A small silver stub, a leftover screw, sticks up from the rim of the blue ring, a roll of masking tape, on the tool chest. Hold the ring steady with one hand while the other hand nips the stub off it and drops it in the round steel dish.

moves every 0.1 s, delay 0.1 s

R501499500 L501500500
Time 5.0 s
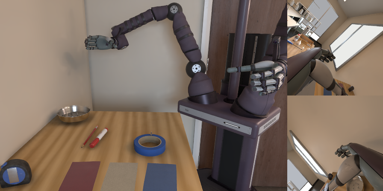C518 R447523522512513402404477485114t515476637i521609641m504609641r487610636l472611618e544483580 L568536400401510491491503600114t515524637i521391641m504391641r487390636l472389618e660476486

Lm500502500
Li498500500m500520499r500512501l500503502
Li496500500m500552482r501549491l498528508
Li495500500m502565459r502571464l501567494
L501499500i496500500m503548445r504558438l505575459
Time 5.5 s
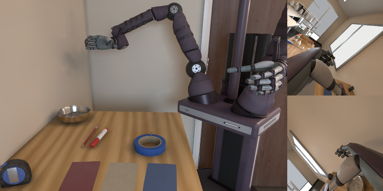C518 R447523523512513402404477485114t515476637i521609641m504609641r487610636l472611618e544483580 L568536400401511491491503600098t515524637i518391641m504431630r488426632l471409625e660476486

Lr502527452l506544439
Lm501505482r501505473l504511455
Lm500501494r500500491l502499484
Ll501499495
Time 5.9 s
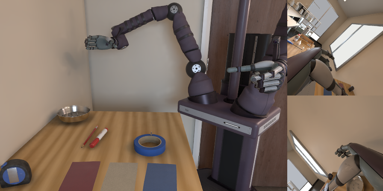C518 R447523522512513402404477485114t515476637i521609641m504609641r487610636l472611618e544483580 L568536400401511491491503600082t515525637i515391641m507465582r491468574l477470566e660476486

Rm500498500 Lm500500499
Ri498500500m500476498r500488501l500497502
Ri496500500m501443479r501451491l498472508
Ri495500500m502434452r502429464l501433494
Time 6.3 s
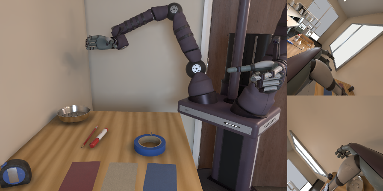C518 R447523522512513402404477485111t515476637i520609641m504593639r487601637l472608620e544483580 L568536400401511491491503600082t515525637i515391641m507465580r491468571l478469563e660476486

Ri496500500m502456447r504442438l505425459
Rm502484464r502473452l506456439
Rl504489455
Rm500499495r500499492l501503482
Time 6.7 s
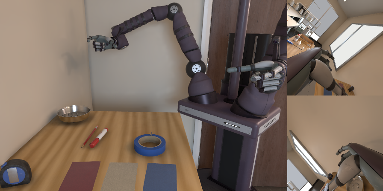C518 R447523522512513402404477485082t515475637i515609641m506536583r491532577l476529573e544483580 L568536400401511491491503600082t515525637i515391641m507465580r491468571l478469563e660476486

Rt500501500i500499500r500501494l501501495 Lt500499500i500501500
R504502497502499501500t500511502i500488500 L498501500500501499500t500489502i500512500
R507506491504499502500t500514502i500488500 L494504499499502498500t500486502i500512500
R512511482508497504500t500515502i500488500 L487508499499504496500t500485502i500512500
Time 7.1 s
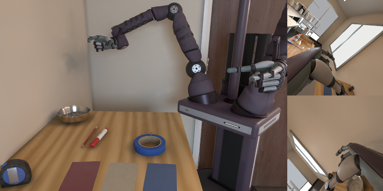C518 R448523522513513402404477485078t515477638i515606641m506535580r491532571l477531563e544483580 L568536400401511491491503600078t515523638i515394641m507465580r491468571l478469563e660476486

R517516474511496505500i500488500 L483511498498505495500i500512500
R521520468514495506500i500488499 L477513498498506493500i500512500
R524524464516495507500i500488494 L474516498497507492500i500512500
R526526461518494508500t500504498i500488486 L469518498497508491500t500496498i500512500
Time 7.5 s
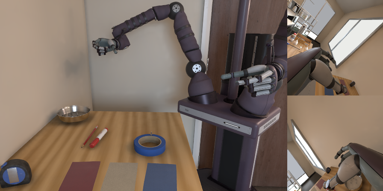C518 R453529514516525405406475478053t515494642i515588640m506535580r491533571l478531563e545482580 L562540399401517496497505600052t515506642i515412641m507465580r491468571l478469563e659476479

R527527460518494509500t500508496i500488484 L466520498497509490500t500491499i500512500
R527526459518494509500t500511490i500489489 L464520498497509490500t500489500i500511500
R527527459518494509500t500511485i500491496 L464521498497510489500t500489500i500505500
R527527459519494508500t499510485i500495499 L464521498497510489500t500490500i500504500
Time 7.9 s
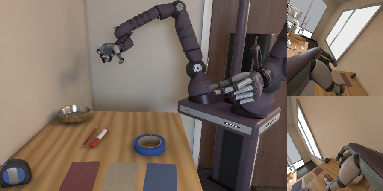C518 R462542499519549415411472464034t516504633i515570623m506535580r491533571l478531563e548480578 L548548399405529507510509599035t515497640i515428641m507465580r491468571l478469563e657477465

R528527459519494508500t499512491i500497500 L463521498496510489500t500492500
R528526459518494508500t500502501i501496499r500500499 L463521498496509489500t500494500
R528527459518494509500t501507500i502490497m500500497r500500496l500501497 L463521499497509489500t500496500i500510498m500500498r500500498l500499499
R528527459518494509500t500502499i500499500m501500500r500499500l500501500 L465521500497509490500t500499500i499500500m500500499r501500500l500499500
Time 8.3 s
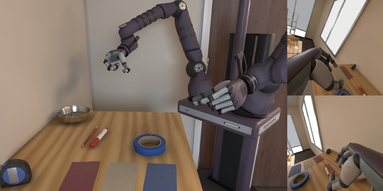C518 R472553484520569430417474451021t515514624i516564622m506535580r491533570l478531563e549480576 L535557399411543517523511597024t515487640i515431641m507465580r491468571l478469563e653482449

R527527460518494508500t500508496i500496498m500500498r500500499l500501499 L465521501497509490500t500501500i500500499
R523523465516495507500t500501499i499506502m500500502r500500502l500500502 L470519501497508491500t500500499i500495501m500500501r500500501
R517516473512496506500 L478514501497506493500t500499500l500501500
R513511481508497505500 L485510501498504495500i500498501
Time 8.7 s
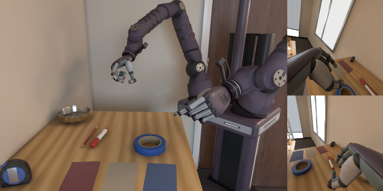C518 R479562473518582446422478441013t515520621i516561621m507535578r491532569l478532562e546480573 L524564400418552524534511593023t515487640i515433640m507465579r492468570l478468563e647487437

R510509486506498504500t500499500 L489507502498503496500
R509510487506499503500 L489507502499503496500
R509510486506498503500 L489507501499503496500
R509508486505498503500 L489507501499503497500
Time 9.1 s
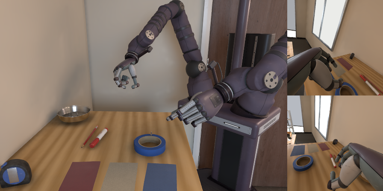C518 R483567466516588455425481436017t515518621i516566623m507535580r491532570l478532563e544480570 L519569400423558526540511591022t515485640i515431641m507465580r491468570l478469563e644490432

R508507488505498503500 L491506502499503497500
R507507490504499503500 L492505503499503497500
R507506490504499503500 L492505502499502497500
R507505490504499503500 L492505501499502498500
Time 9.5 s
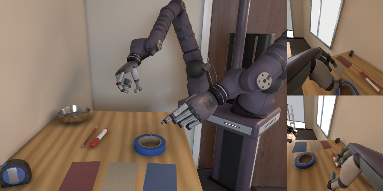C518 R485570462514591461428483433017t515518621i516566623m507535580r491532570l478532563e544479565 L516571401426561529544511589022t515485640i515431641m507465580r491468570l478469563e641492429

R506506490504499502500 L492506502499502498500
R506506491504499502500 L493505502499502498500
R506506491504499502500 L492505502499502497500
R509508487506498503500 L490507503499503496500
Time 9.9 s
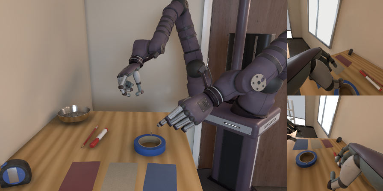C518 R487573458513593466429485431017t515518621i516566623m507535580r491532570l478532563e547478558 L513574401429564530546510588022t515485640i515431641m507465580r491468570l478469563e639494427

R514516476510496505500 L482514504498505494500
R520523464515495507500 L475520506497507492500
R523528457517494508500 L472524508497509491500
R524528456517494508500 L474523508497508491500
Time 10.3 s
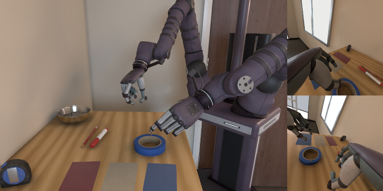C518 R491578451509597477432489427017t515518621i516566623m507535580r491532570l478532563e551478544 L507578403435569532551509585022t515485640i515431641m507465580r491468570l478469563e634499422

R522526461516495508500 L479520508497507492500
R519523466513496507500 L482517509498505494500
R514518474508497505500 L486514507499503496500
R510513482 L490509506
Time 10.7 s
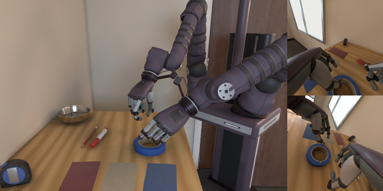C518 R498589436501600499438499421017t515518621i516566623m507535580r491532570l478532563e561482520 L499588406446576536560506580022t515485640i515431641m507465580r491468570l478469563e627508415

R506507491 L494505504
R503503497 L498501502499500500500
R501500500
hold
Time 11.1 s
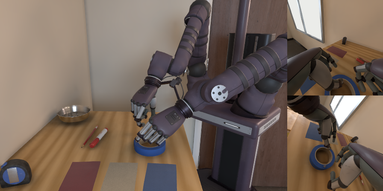C518 R500592432500600500439500421017t515518621i516566623m507535580r491532570l478532563e564485514 L497590407447577536561505579022t515485640i515431641m507465580r491468570l478469563e624509414

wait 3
R500498502 L500499503
R500498503
hold
hold
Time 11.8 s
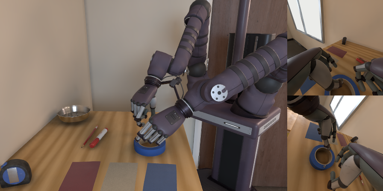C518 R500591432500600500439500421017t515518621i516566623m507535580r491532570l478532563e564485514 L497590407447577535561506579022t515485640i515431641m507465580r491468570l478469563e623509415

hold
R501502500t501508500i501492500 L499503501
R501504499t500503500i500498499l500500499 L498507501t500495500i500506500
R502507498t500503499i500497498m500500498r500500498l500500498 L497513501
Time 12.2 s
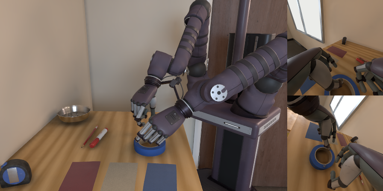C518 R500591433500600500439500421015t516520622i516564623m507535580r491532570l478532563e564485514 L497590407447577535561506579022t515485640i515431641m507465580r491468570l478469563e623509415

R502507498t501506500i501495500m500501500r501500500l500499500 L498517501t500495500i500506500
R502508499500500499500t501507500i500496501m500500501 L499520501t500496500i500506500
R502507499t500502501i500496501m500500501r500500501l500500501 L500519501500500501500t500496500i500506500
R501506499t500500501i500496500 L500516501t500496500i500506500
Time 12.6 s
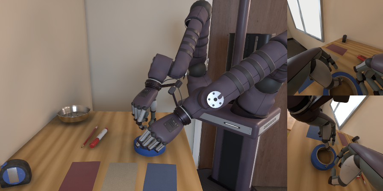C518 R501595431500600500439500421004t516528621i516558623m507535580r492532570l478531563e564487512 L496597407447577536561506579012t515479640i515439641m507465580r491468570l478469563e619509415

R501505499t500499500 L500512501t500495500i500506500
Rt500502500 L500507501t500495500i500506500
Rt500500499i500498499 Lt500495500i500501500
Rt500503499i501496498m500500498r500500498l500500498 Lt499498499i500503498
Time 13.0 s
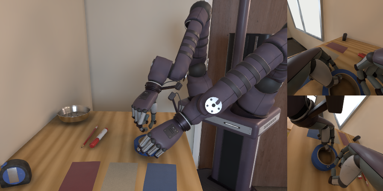C518 R501596431501600500439500421002t516528622i516555623m507535580r491532570l478532563e564487510 L496601407446576536561506579004t516474640i515445642m507465580r491468570l478469563e615509417

Rt500500499i500499499m500501500r500499500l501500500 Lt500495498i501507497m500500499r500500498l500499499
Rt500502499i500497499m500500499r500500499l500500499 L501501501t500492498i501512496m500500496r500500496l500500497
Rt500499501i500501501m500500502r500500501l500500501 Lt501490498i502512496l500500497
Rt500501500i500498500m500500501r500501500 Lm500500496r500500496l500499497
Rt500500501i500501501r500500501 L500501502m500500496r500499496l500499497
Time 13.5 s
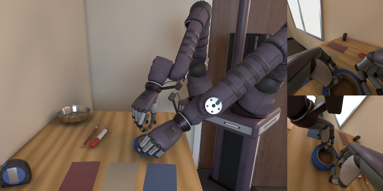C518 R501596431500600500439500421000t516529621i517554622m507534579r491532569l478532562e564488510 L496601407446576536561506579003t516473639i515446641m507465576r491468567l478468560e615509417

Lm500500496l500499497e501504496
Lt500490498m500500496r500499497l500499497
Lm500500496r500499497l500499497
hold
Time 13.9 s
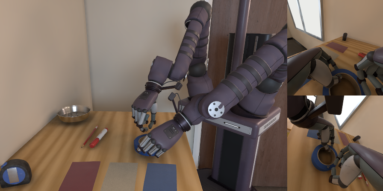C518 R501596431500600500439500421000t516530622i517554623m507535579r491532570l478532563e564487510 L496601407446576536561506579003t516473640i516446641m507465572r491467563l478467556e615509417

Lm500499497r500499497l500499497
R501500501
R503501499
R506503498 Lm500499498r500498499l499499499
R507506498
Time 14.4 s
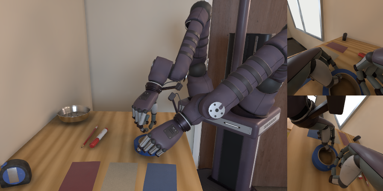C518 R501597431501600500439500421000t516530622i517554623m507535579r491532570l478532563e564488510 L496601407446576536561506579003t516473640i516446641m507464567r491465559l478466552e615509417

R506508498500500501500
R504509499
R503509499
R501507501
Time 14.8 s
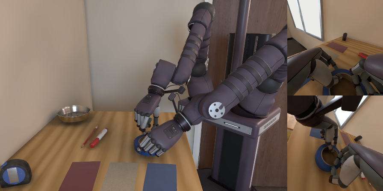C518 R504600429500600500439500421000t516530622i517554623m507535579r491532570l478532563e567489507 L496601407446576536561506579003t516473640i516446641m507463566r491464558l477465552e615509417

R500504501
hold
R500500501
Rt501505500i500495500
hold
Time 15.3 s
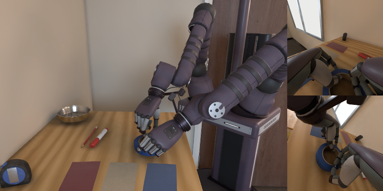C518 R504601429500600500439500421000t516530622i517554623m507535579r491532570l478532563e567490505 L496601407446576536561506579003t516473640i516446641m507463566r491464558l477465552e615509417

Ri501495500
Rt500498499i500499499
Rt500499499i501498499m500500498r500500498l500500498
Ri500498498m500500497r500501497l500500497
Rt500501500i500498499m500500496r500500496
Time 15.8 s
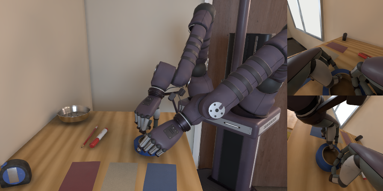C518 R504601429500600500439500421000t517532621i517551623m507535579r491532570l478532562e567490505 L496601407446576536561506579003t516473640i516446641m507463566r491464558l477465552e615509417

R500498502r500501497l500501498
R500495502m500501498l500501498
R500490501r500501499
R500486501m500500499r500500499
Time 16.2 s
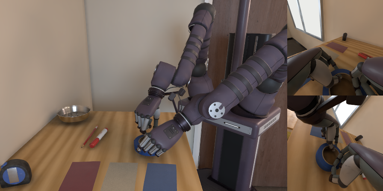C518 R504601429500600500439500421000t517532621i517550622m507535575r491533565l478533559e567490506 L496601407446576536561506579003t516473640i516446641m507463566r491464558l477465552e615509417

R500481501
R500479501t500502499
R500484501
hold
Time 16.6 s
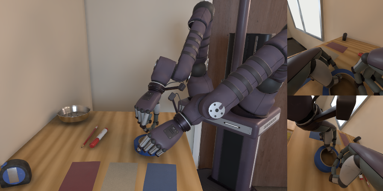C518 R504596429500600500439500421000t517532621i517550622m507535574r491533565l478533558e567488509 L496601407446576536561506579003t516473640i516446641m507463566r491464558l477465552e615509417

Ri500498500
R501499501
hold
R499499502
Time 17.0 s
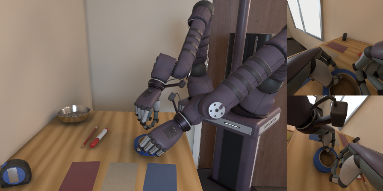C518 R504594429500600500439500421000t517532621i517550623m507535574r491533564l478533558e567487510 L496601407446576536561506579003t516473640i516446641m507463566r491464558l477465552e615509417

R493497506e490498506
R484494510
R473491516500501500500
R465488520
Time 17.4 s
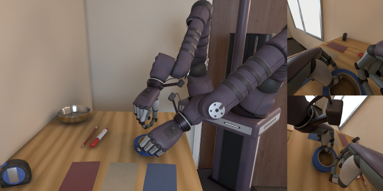C518 R502593431500600500439500421000t517532621i517550623m507535574r491533564l478533558e564486512 L496601407446576536561506579003t516473640i516446641m507463566r491464558l477465552e615509417

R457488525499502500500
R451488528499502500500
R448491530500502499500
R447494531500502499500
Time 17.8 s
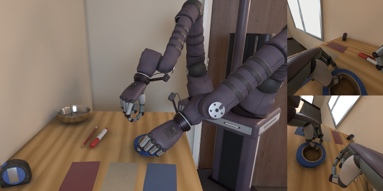C518 R488589438500600500437500422000t517532621i517550623m507535574r491533564l478533558e554485519 L496601407446576536561506579003t516473640i516446641m507463566r491464558l477465552e615509417

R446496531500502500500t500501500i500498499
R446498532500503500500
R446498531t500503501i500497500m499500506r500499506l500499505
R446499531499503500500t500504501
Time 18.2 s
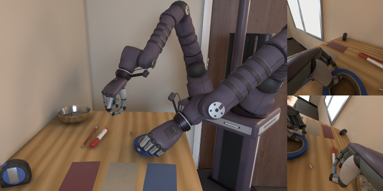C518 R469588449500600501436500424000t517534621i517548622m507535574r491533564l478533558e540486527 L496601407446576536561506579003t516473640i516446641m507463566r491464558l477465552e615509417

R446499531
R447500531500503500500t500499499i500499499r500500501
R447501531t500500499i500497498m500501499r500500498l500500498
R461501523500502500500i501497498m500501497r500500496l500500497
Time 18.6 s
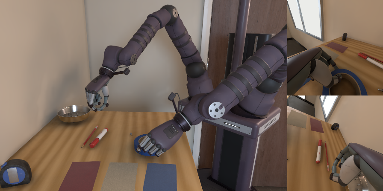C518 R450588461500600500433500426000t517536622i517548624m506534579r491532570l478532563e528490534 L496601407446576536561506579003t516473640i516446641m507463566r491464558l477465552e615509417

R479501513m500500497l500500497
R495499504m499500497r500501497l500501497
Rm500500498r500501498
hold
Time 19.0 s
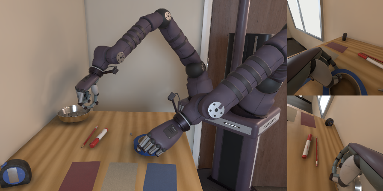C518 R439588467501600500432501427000t517535621i518547623m506535575r491532566l478532559e522493537 L496601407446576536561506579003t516473640i516446641m507463566r491464558l477465552e615509417

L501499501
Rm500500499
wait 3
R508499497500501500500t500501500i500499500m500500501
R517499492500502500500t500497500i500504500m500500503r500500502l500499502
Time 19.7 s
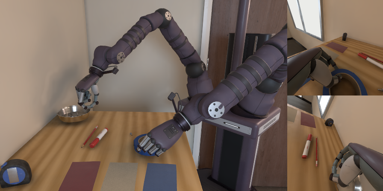C518 R440588467500600500432500427000t517535621i518547623m507535573r491533565l478533558e523493537 L496601407446576536561506579003t516473640i516446641m507463566r491464558l477465552e615509417

R528499486500503500500t500492502i499509500m500499504r500499504l500499504
R536499482500504500500t499492500i498510500m500499504r500499505l500499504
R544500478500505500500m500500503
R550500475500505500500m500501502
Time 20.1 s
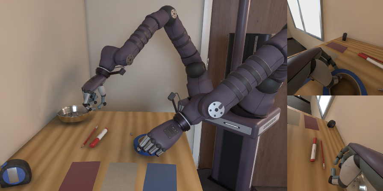C518 R449588461501600500429500429003t516527622i517556623m507534578r491532569l478532562e528490533 L496601407446576536561506579003t516473640i516446641m507463566r491464558l477465552e615509417

R554499474500506500500t500499500
R554499473500506501500
R554501474501506501500
R551505474500505501500
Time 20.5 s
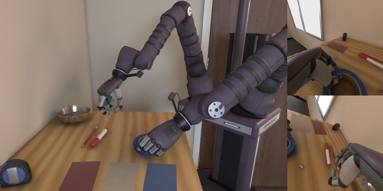C518 R465588453501600500425500434006t516526622i516558623m507535579r491532570l478532562e544486523 L496601407446576536561506579003t516473640i516446641m507463566r491464558l477465552e615509417

R543512479500505500500
R533519484500504500500
R519522491
R510521497
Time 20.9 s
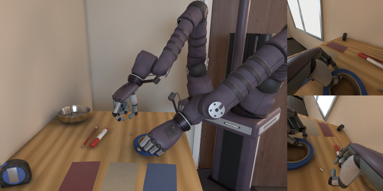C518 R482593444500600500421500439006t516526622i516558623m507535579r491532570l478532562e560487512 L496601407446576536561506579003t516473640i516446641m507463566r491464558l477465552e615509417

R502513500
R501506501 Li501510496m500499500
hold
hold
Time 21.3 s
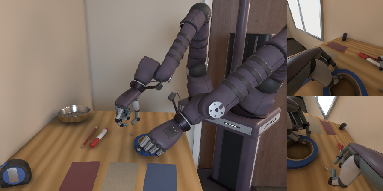C518 R483598443500600500420500439006t516526622i516558623m507535579r491532570l478532562e562490507 L496601407446576536561506579004t516473640i516446641m507462566r491464558l477465552e615509417

hold
R502504499500502500500
R504510498500503500500
R505516496500504500500
R504518497500503500500 Lt501489497
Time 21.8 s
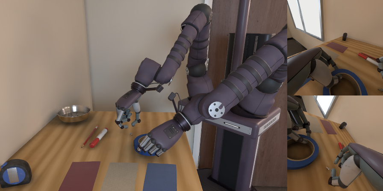C518 R484600442500600500419500441006t516526622i516558623m507535579r491532570l478532562e563491505 L496601407446576536561506579004t516473640i516446641m507462566r491464558l477465552e615509417

R503518498500502500500
R502517499
R501512500
R500507501
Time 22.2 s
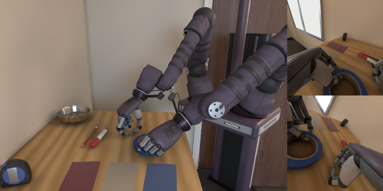C518 R485607441500600500418500443006t516526622i516558623m507535579r491532570l478532562e565495500 L496601407446576536561506579004t516473639i516446641m507462566r491464558l477465552e615509417

R500502501
hold
hold
Rt501505500i501495500
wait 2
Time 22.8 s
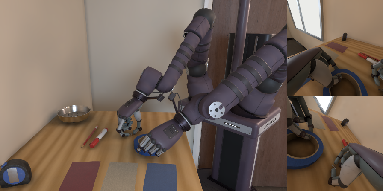C518 R484608441500600500418500443004t516527622i516557623m507535579r491532570l478532562e565496498 L496601407446576536561506579004t516473639i516446641m507462566r491464558l477465552e615509417

Ri500495500
Rt500501500
Rt499497500i500495500
Ri500495500
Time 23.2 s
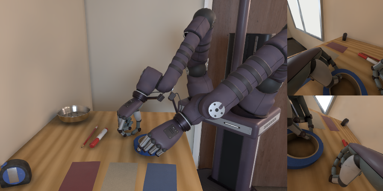C518 R484608441500600500418500443000t517531622i517552623m507535579r491532570l478532562e565496498 L496601407446576536561506579004t516473639i516446641m507462566r491464558l477465552e615509417

Rt500499500i500499500
Rt500503499i500499499m500500498r500500498l500500498
Rt501504499m500500496r500500496l500501497
Rm500500496
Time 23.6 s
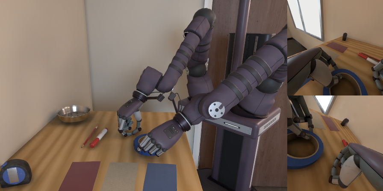C518 R484608441500600500418500443000t516530621i517548622m507535579r491532570l478532562e565496498 L496601407446576536561506579004t516473639i516446641m507462566r491464558l477465552e615509417

Rt500502500i500499500m500500496r500501497l500501497
R500498501r500501497
R500495501t500502500
R500492501i500498500m500500499l500500499
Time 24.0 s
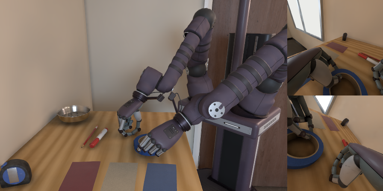C518 R484608441500600500418500443000t517532621i518548622m507535574r491533565l478533558e565496498 L496601407446576536561506579004t516473639i516446641m507462566r491464558l477465552e615509417

R500489501
R501486501
R501483501t500502500
R501480501i500498499
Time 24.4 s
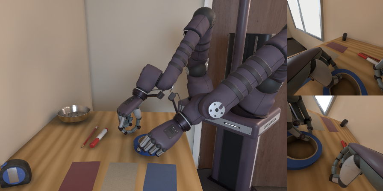C518 R484605441500600500418500443000t517533621i518547623m507535573r491533564l478533557e565494500 L496601407446576536561506579004t516473639i516446641m507462566r491464558l477465552e615509417

R500477501
R500476502i500497498
R500477501
R500482502
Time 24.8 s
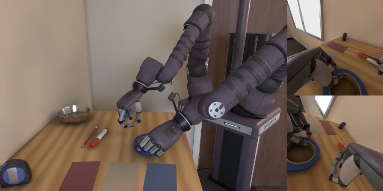C518 R485598441500600500418500443000t517533622i517547623m507535573r491533564l478533557e566491505 L496601407446576536561506579004t516473639i516446641m507462566r491464558l477465552e615509417

hold
hold
hold
hold
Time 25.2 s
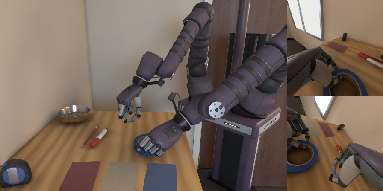C518 R484593441500600500418500443000t517533622i517547623m507535573r491533564l478533557e566489508 L496601407446576536561506579004t516473639i516446641m507462566r491464558l477465552e615509417

R493496505
R484493509
R473490515500499500500
R465489520500498500500
R457489525500497500500
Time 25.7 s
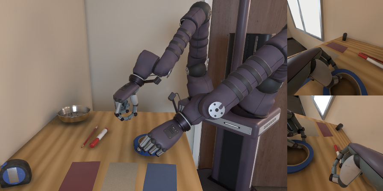C518 R481592443500600500418500443000t517533622i517547623m507535573r491533564l478533557e562488510 L496601407446576536561506579004t516473639i516446641m507462566r491464558l477465552e615509417

R451490528499496500500
R448493529499495500500
R446495531499495500500
R446497531500495500500
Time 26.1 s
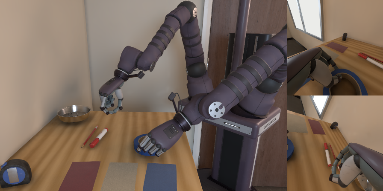C518 R464588453500600500421500439000t517533622i517547623m507535573r491533564l478533557e547487519 L496601407446576536561506579004t516473639i516446641m507462566r491464558l477465552e615509417

R446498531500495500500
R446499530499495500500
R446500530499495501500
R447503530499495501500
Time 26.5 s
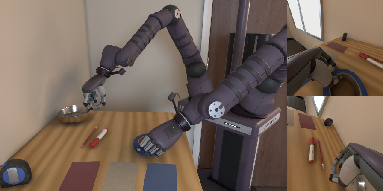C518 R445588463500600501425501434000t517533622i517547623m507535573r491533564l478533557e530490530 L496601407446576535561506579004t516473639i516446641m507462566r491464558l477465552e615509417

R449507529499495500500
R453510527499496500500
R459510524499497500500
R468509518
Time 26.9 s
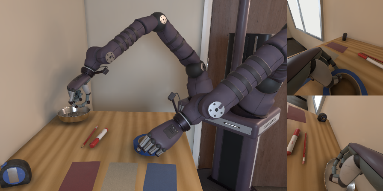C518 R426590474500600500429500430000t517533622i517547623m507535573r491533564l478533557e516499539 L496601407446576535561506579004t516473639i516446641m507462566r491464558l477465552e615509417

R477507514500499500500
R487505508
hold
hold
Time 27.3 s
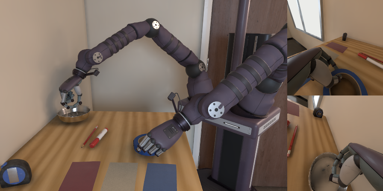C518 R417593480501600500430500428000t517533622i517547623m507535573r491533564l478533557e509505541 L496601407446576536561506579004t516473639i516446641m507462566r491464558l477465552e615509417

hold
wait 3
R502499499
hold
hold
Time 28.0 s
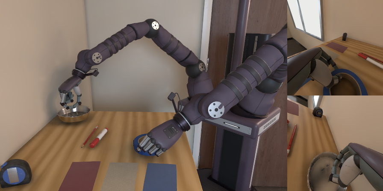C518 R416593480500600500430500429000t517533622i517547623m507535573r491533564l478533557e509505541 L496601407446576536561506579004t516473639i516446641m507462566r491464558l477465552e615509417

hold
R500505502
R499512503500500501500
R498518503
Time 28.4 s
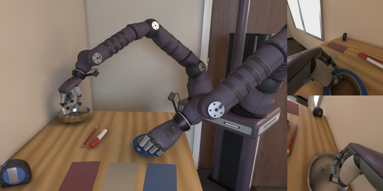C518 R416594479500600500430500429000t517533622i517547623m507535573r491533564l478533557e509505541 L496601407446576536561506579004t516473639i516446641m507462566r491464558l477465552e615509417

R499520502
R500518501
R501514501
R501508501
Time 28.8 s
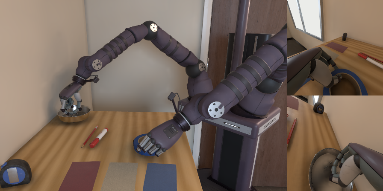C518 R416601480500600500430500429000t517533622i517547623m507535573r491533564l478533557e507508540 L496601407446576536561506579004t516473639i516446641m507462566r491464558l477465552e615509417

hold
R501501500
hold
hold
hold
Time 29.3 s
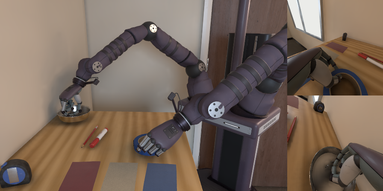C518 R416603480500600500430500429000t517533622i517547623m507535573r491533564l478533557e506509540 L496601407446576536561506579004t516473639i516446641m507462566r491464558l477465552e615509417

Rt500501500i500498499
Rt500501500i500499500
Rt500498500i500502500
Rt499495501i499505500
Rt499493500i499509499m500500502r500500502l500500501
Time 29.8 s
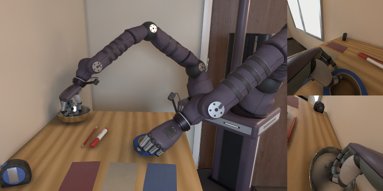C518 R416603480500600500430500429000t517533622i517547623m507535573r491533564l478533557e506509540 L496601407446576536561506579004t516473639i516446641m507462566r491464558l477465552e615509417

Rt500497500i499506500m500500503r500499504l500499503
Rm500499504r500499505l500499504
Rm499500503l500499504
R501496501m499500503r500500502 Lt500495499i500505499
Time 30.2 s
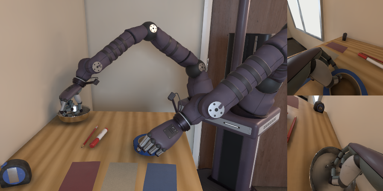C518 R416603480500600500430500429002t516528622i516556623m507535576r491532568l478532560e506509540 L496601407446576536561506579004t516473639i516446641m507462566r491464558l477465552e615509417

R502491501m500500503 Lt500501500i500501500
R502483500t499489500i499511499m500501503r500500501 Lt500502500i500498500
R501476500t499481505i498523508 Lt500504500i500496500
R501470502499500499500t499478513i498523514 L501496500t500501500i500499500
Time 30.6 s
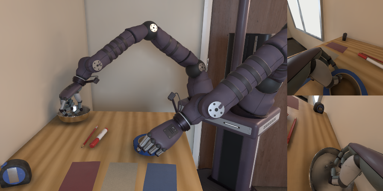C518 R416601480500600500430500429006t516526622i516558623m507534579r491532570l478531562e507508540 L496601407446576536561506579006t516475640i515445641m507462566r491464558l477465552e615509417

R503465505497501497500t499483515i500514513 L501489500t500502500i500497500m500500501r500500501l500500501
R507464510494503494500i501507507 L501478500t499510500i500488500m500502506r500502505l501502505
R512465515491504492500 L502468501t499522500i500476499m500501507r500504508l501503507
R516471521489505490500t500498501 L508460502t500522500i500476500m500501507r500503508l501503507
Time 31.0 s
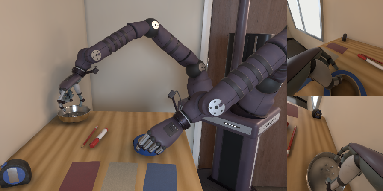C518 R417590481502600497429499429043t515501638i515582638m506535580r491532570l478531562e509504544 L496598407446576536561506579013t516479640i515439641m507463568r491464560l477465553e617509416

R519475525487505489500 L517455504t500514500m500501507r500502506l500501505
R520478527487505488500 L530455506m500501506r500501504l500500503
R521479528487505488500 L541460508m500501505l500500502
R521480527488505488500 L547466508r500500501
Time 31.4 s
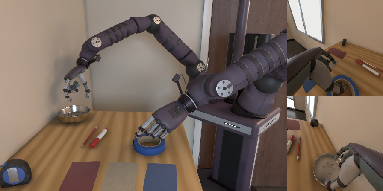C518 R423580488514597482425498434045t515500639i515584639m506535580r491532570l478531562e513499555 L501583408446576535560506579045t515500640i515416641m507465577r491468569l478468561e629506416

R522481527488505488500 L547471508
R520483525489505489500 L542475508
R517485522490504491500 L535479507e539496511
R512489515492503493500 L525486505
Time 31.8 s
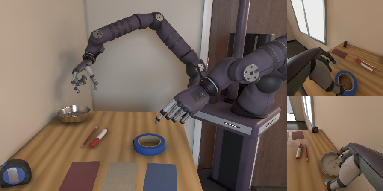C518 R432574497525591466420499439045t515500639i515584639m506535580r491532570l478531562e517495565 L517572410446577535560507580045t515501640i515416641m507465580r491468570l478468562e648501420

R507494509 L514492503
hold
hold
hold
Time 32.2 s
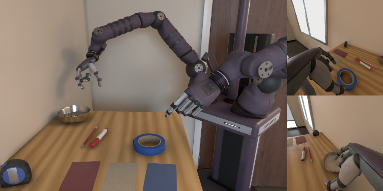C518 R435571500529587459419500442045t515500639i515584639m506535580r491532570l478531562e519494569 L523569411446577535561506579045t515501640i515416641m507465580r491468570l478468562e655500423

hold
hold
L502499499
R501500501
hold
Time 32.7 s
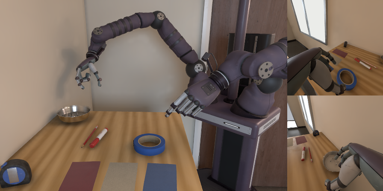C518 R435571500529587459419500442045t515500639i515584639m506535580r491532570l478531562e519494569 L523569411446576536561506579045t515501640i515416641m507465580r491468570l478468562e655500422

hold
R501499501
hold
hold
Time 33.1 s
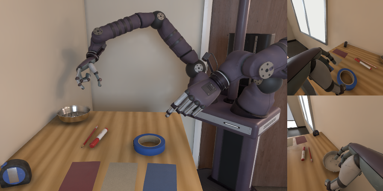C518 R435571500529587459419500442045t515500639i515584639m506535580r491532570l478531562e519494569 L523569411446576536561506579045t515501640i515416641m507465580r491468570l478468562e655501422

hold
hold
hold
hold
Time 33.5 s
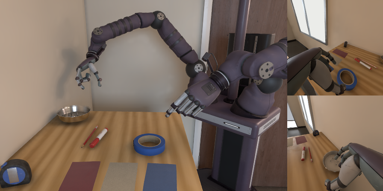C518 R435571500529587459419500442045t515500639i515584639m506535580r491532570l478531562e519494569 L523569411446576536561506579045t515501640i515416641m507465580r491468570l478468562e655501422

done
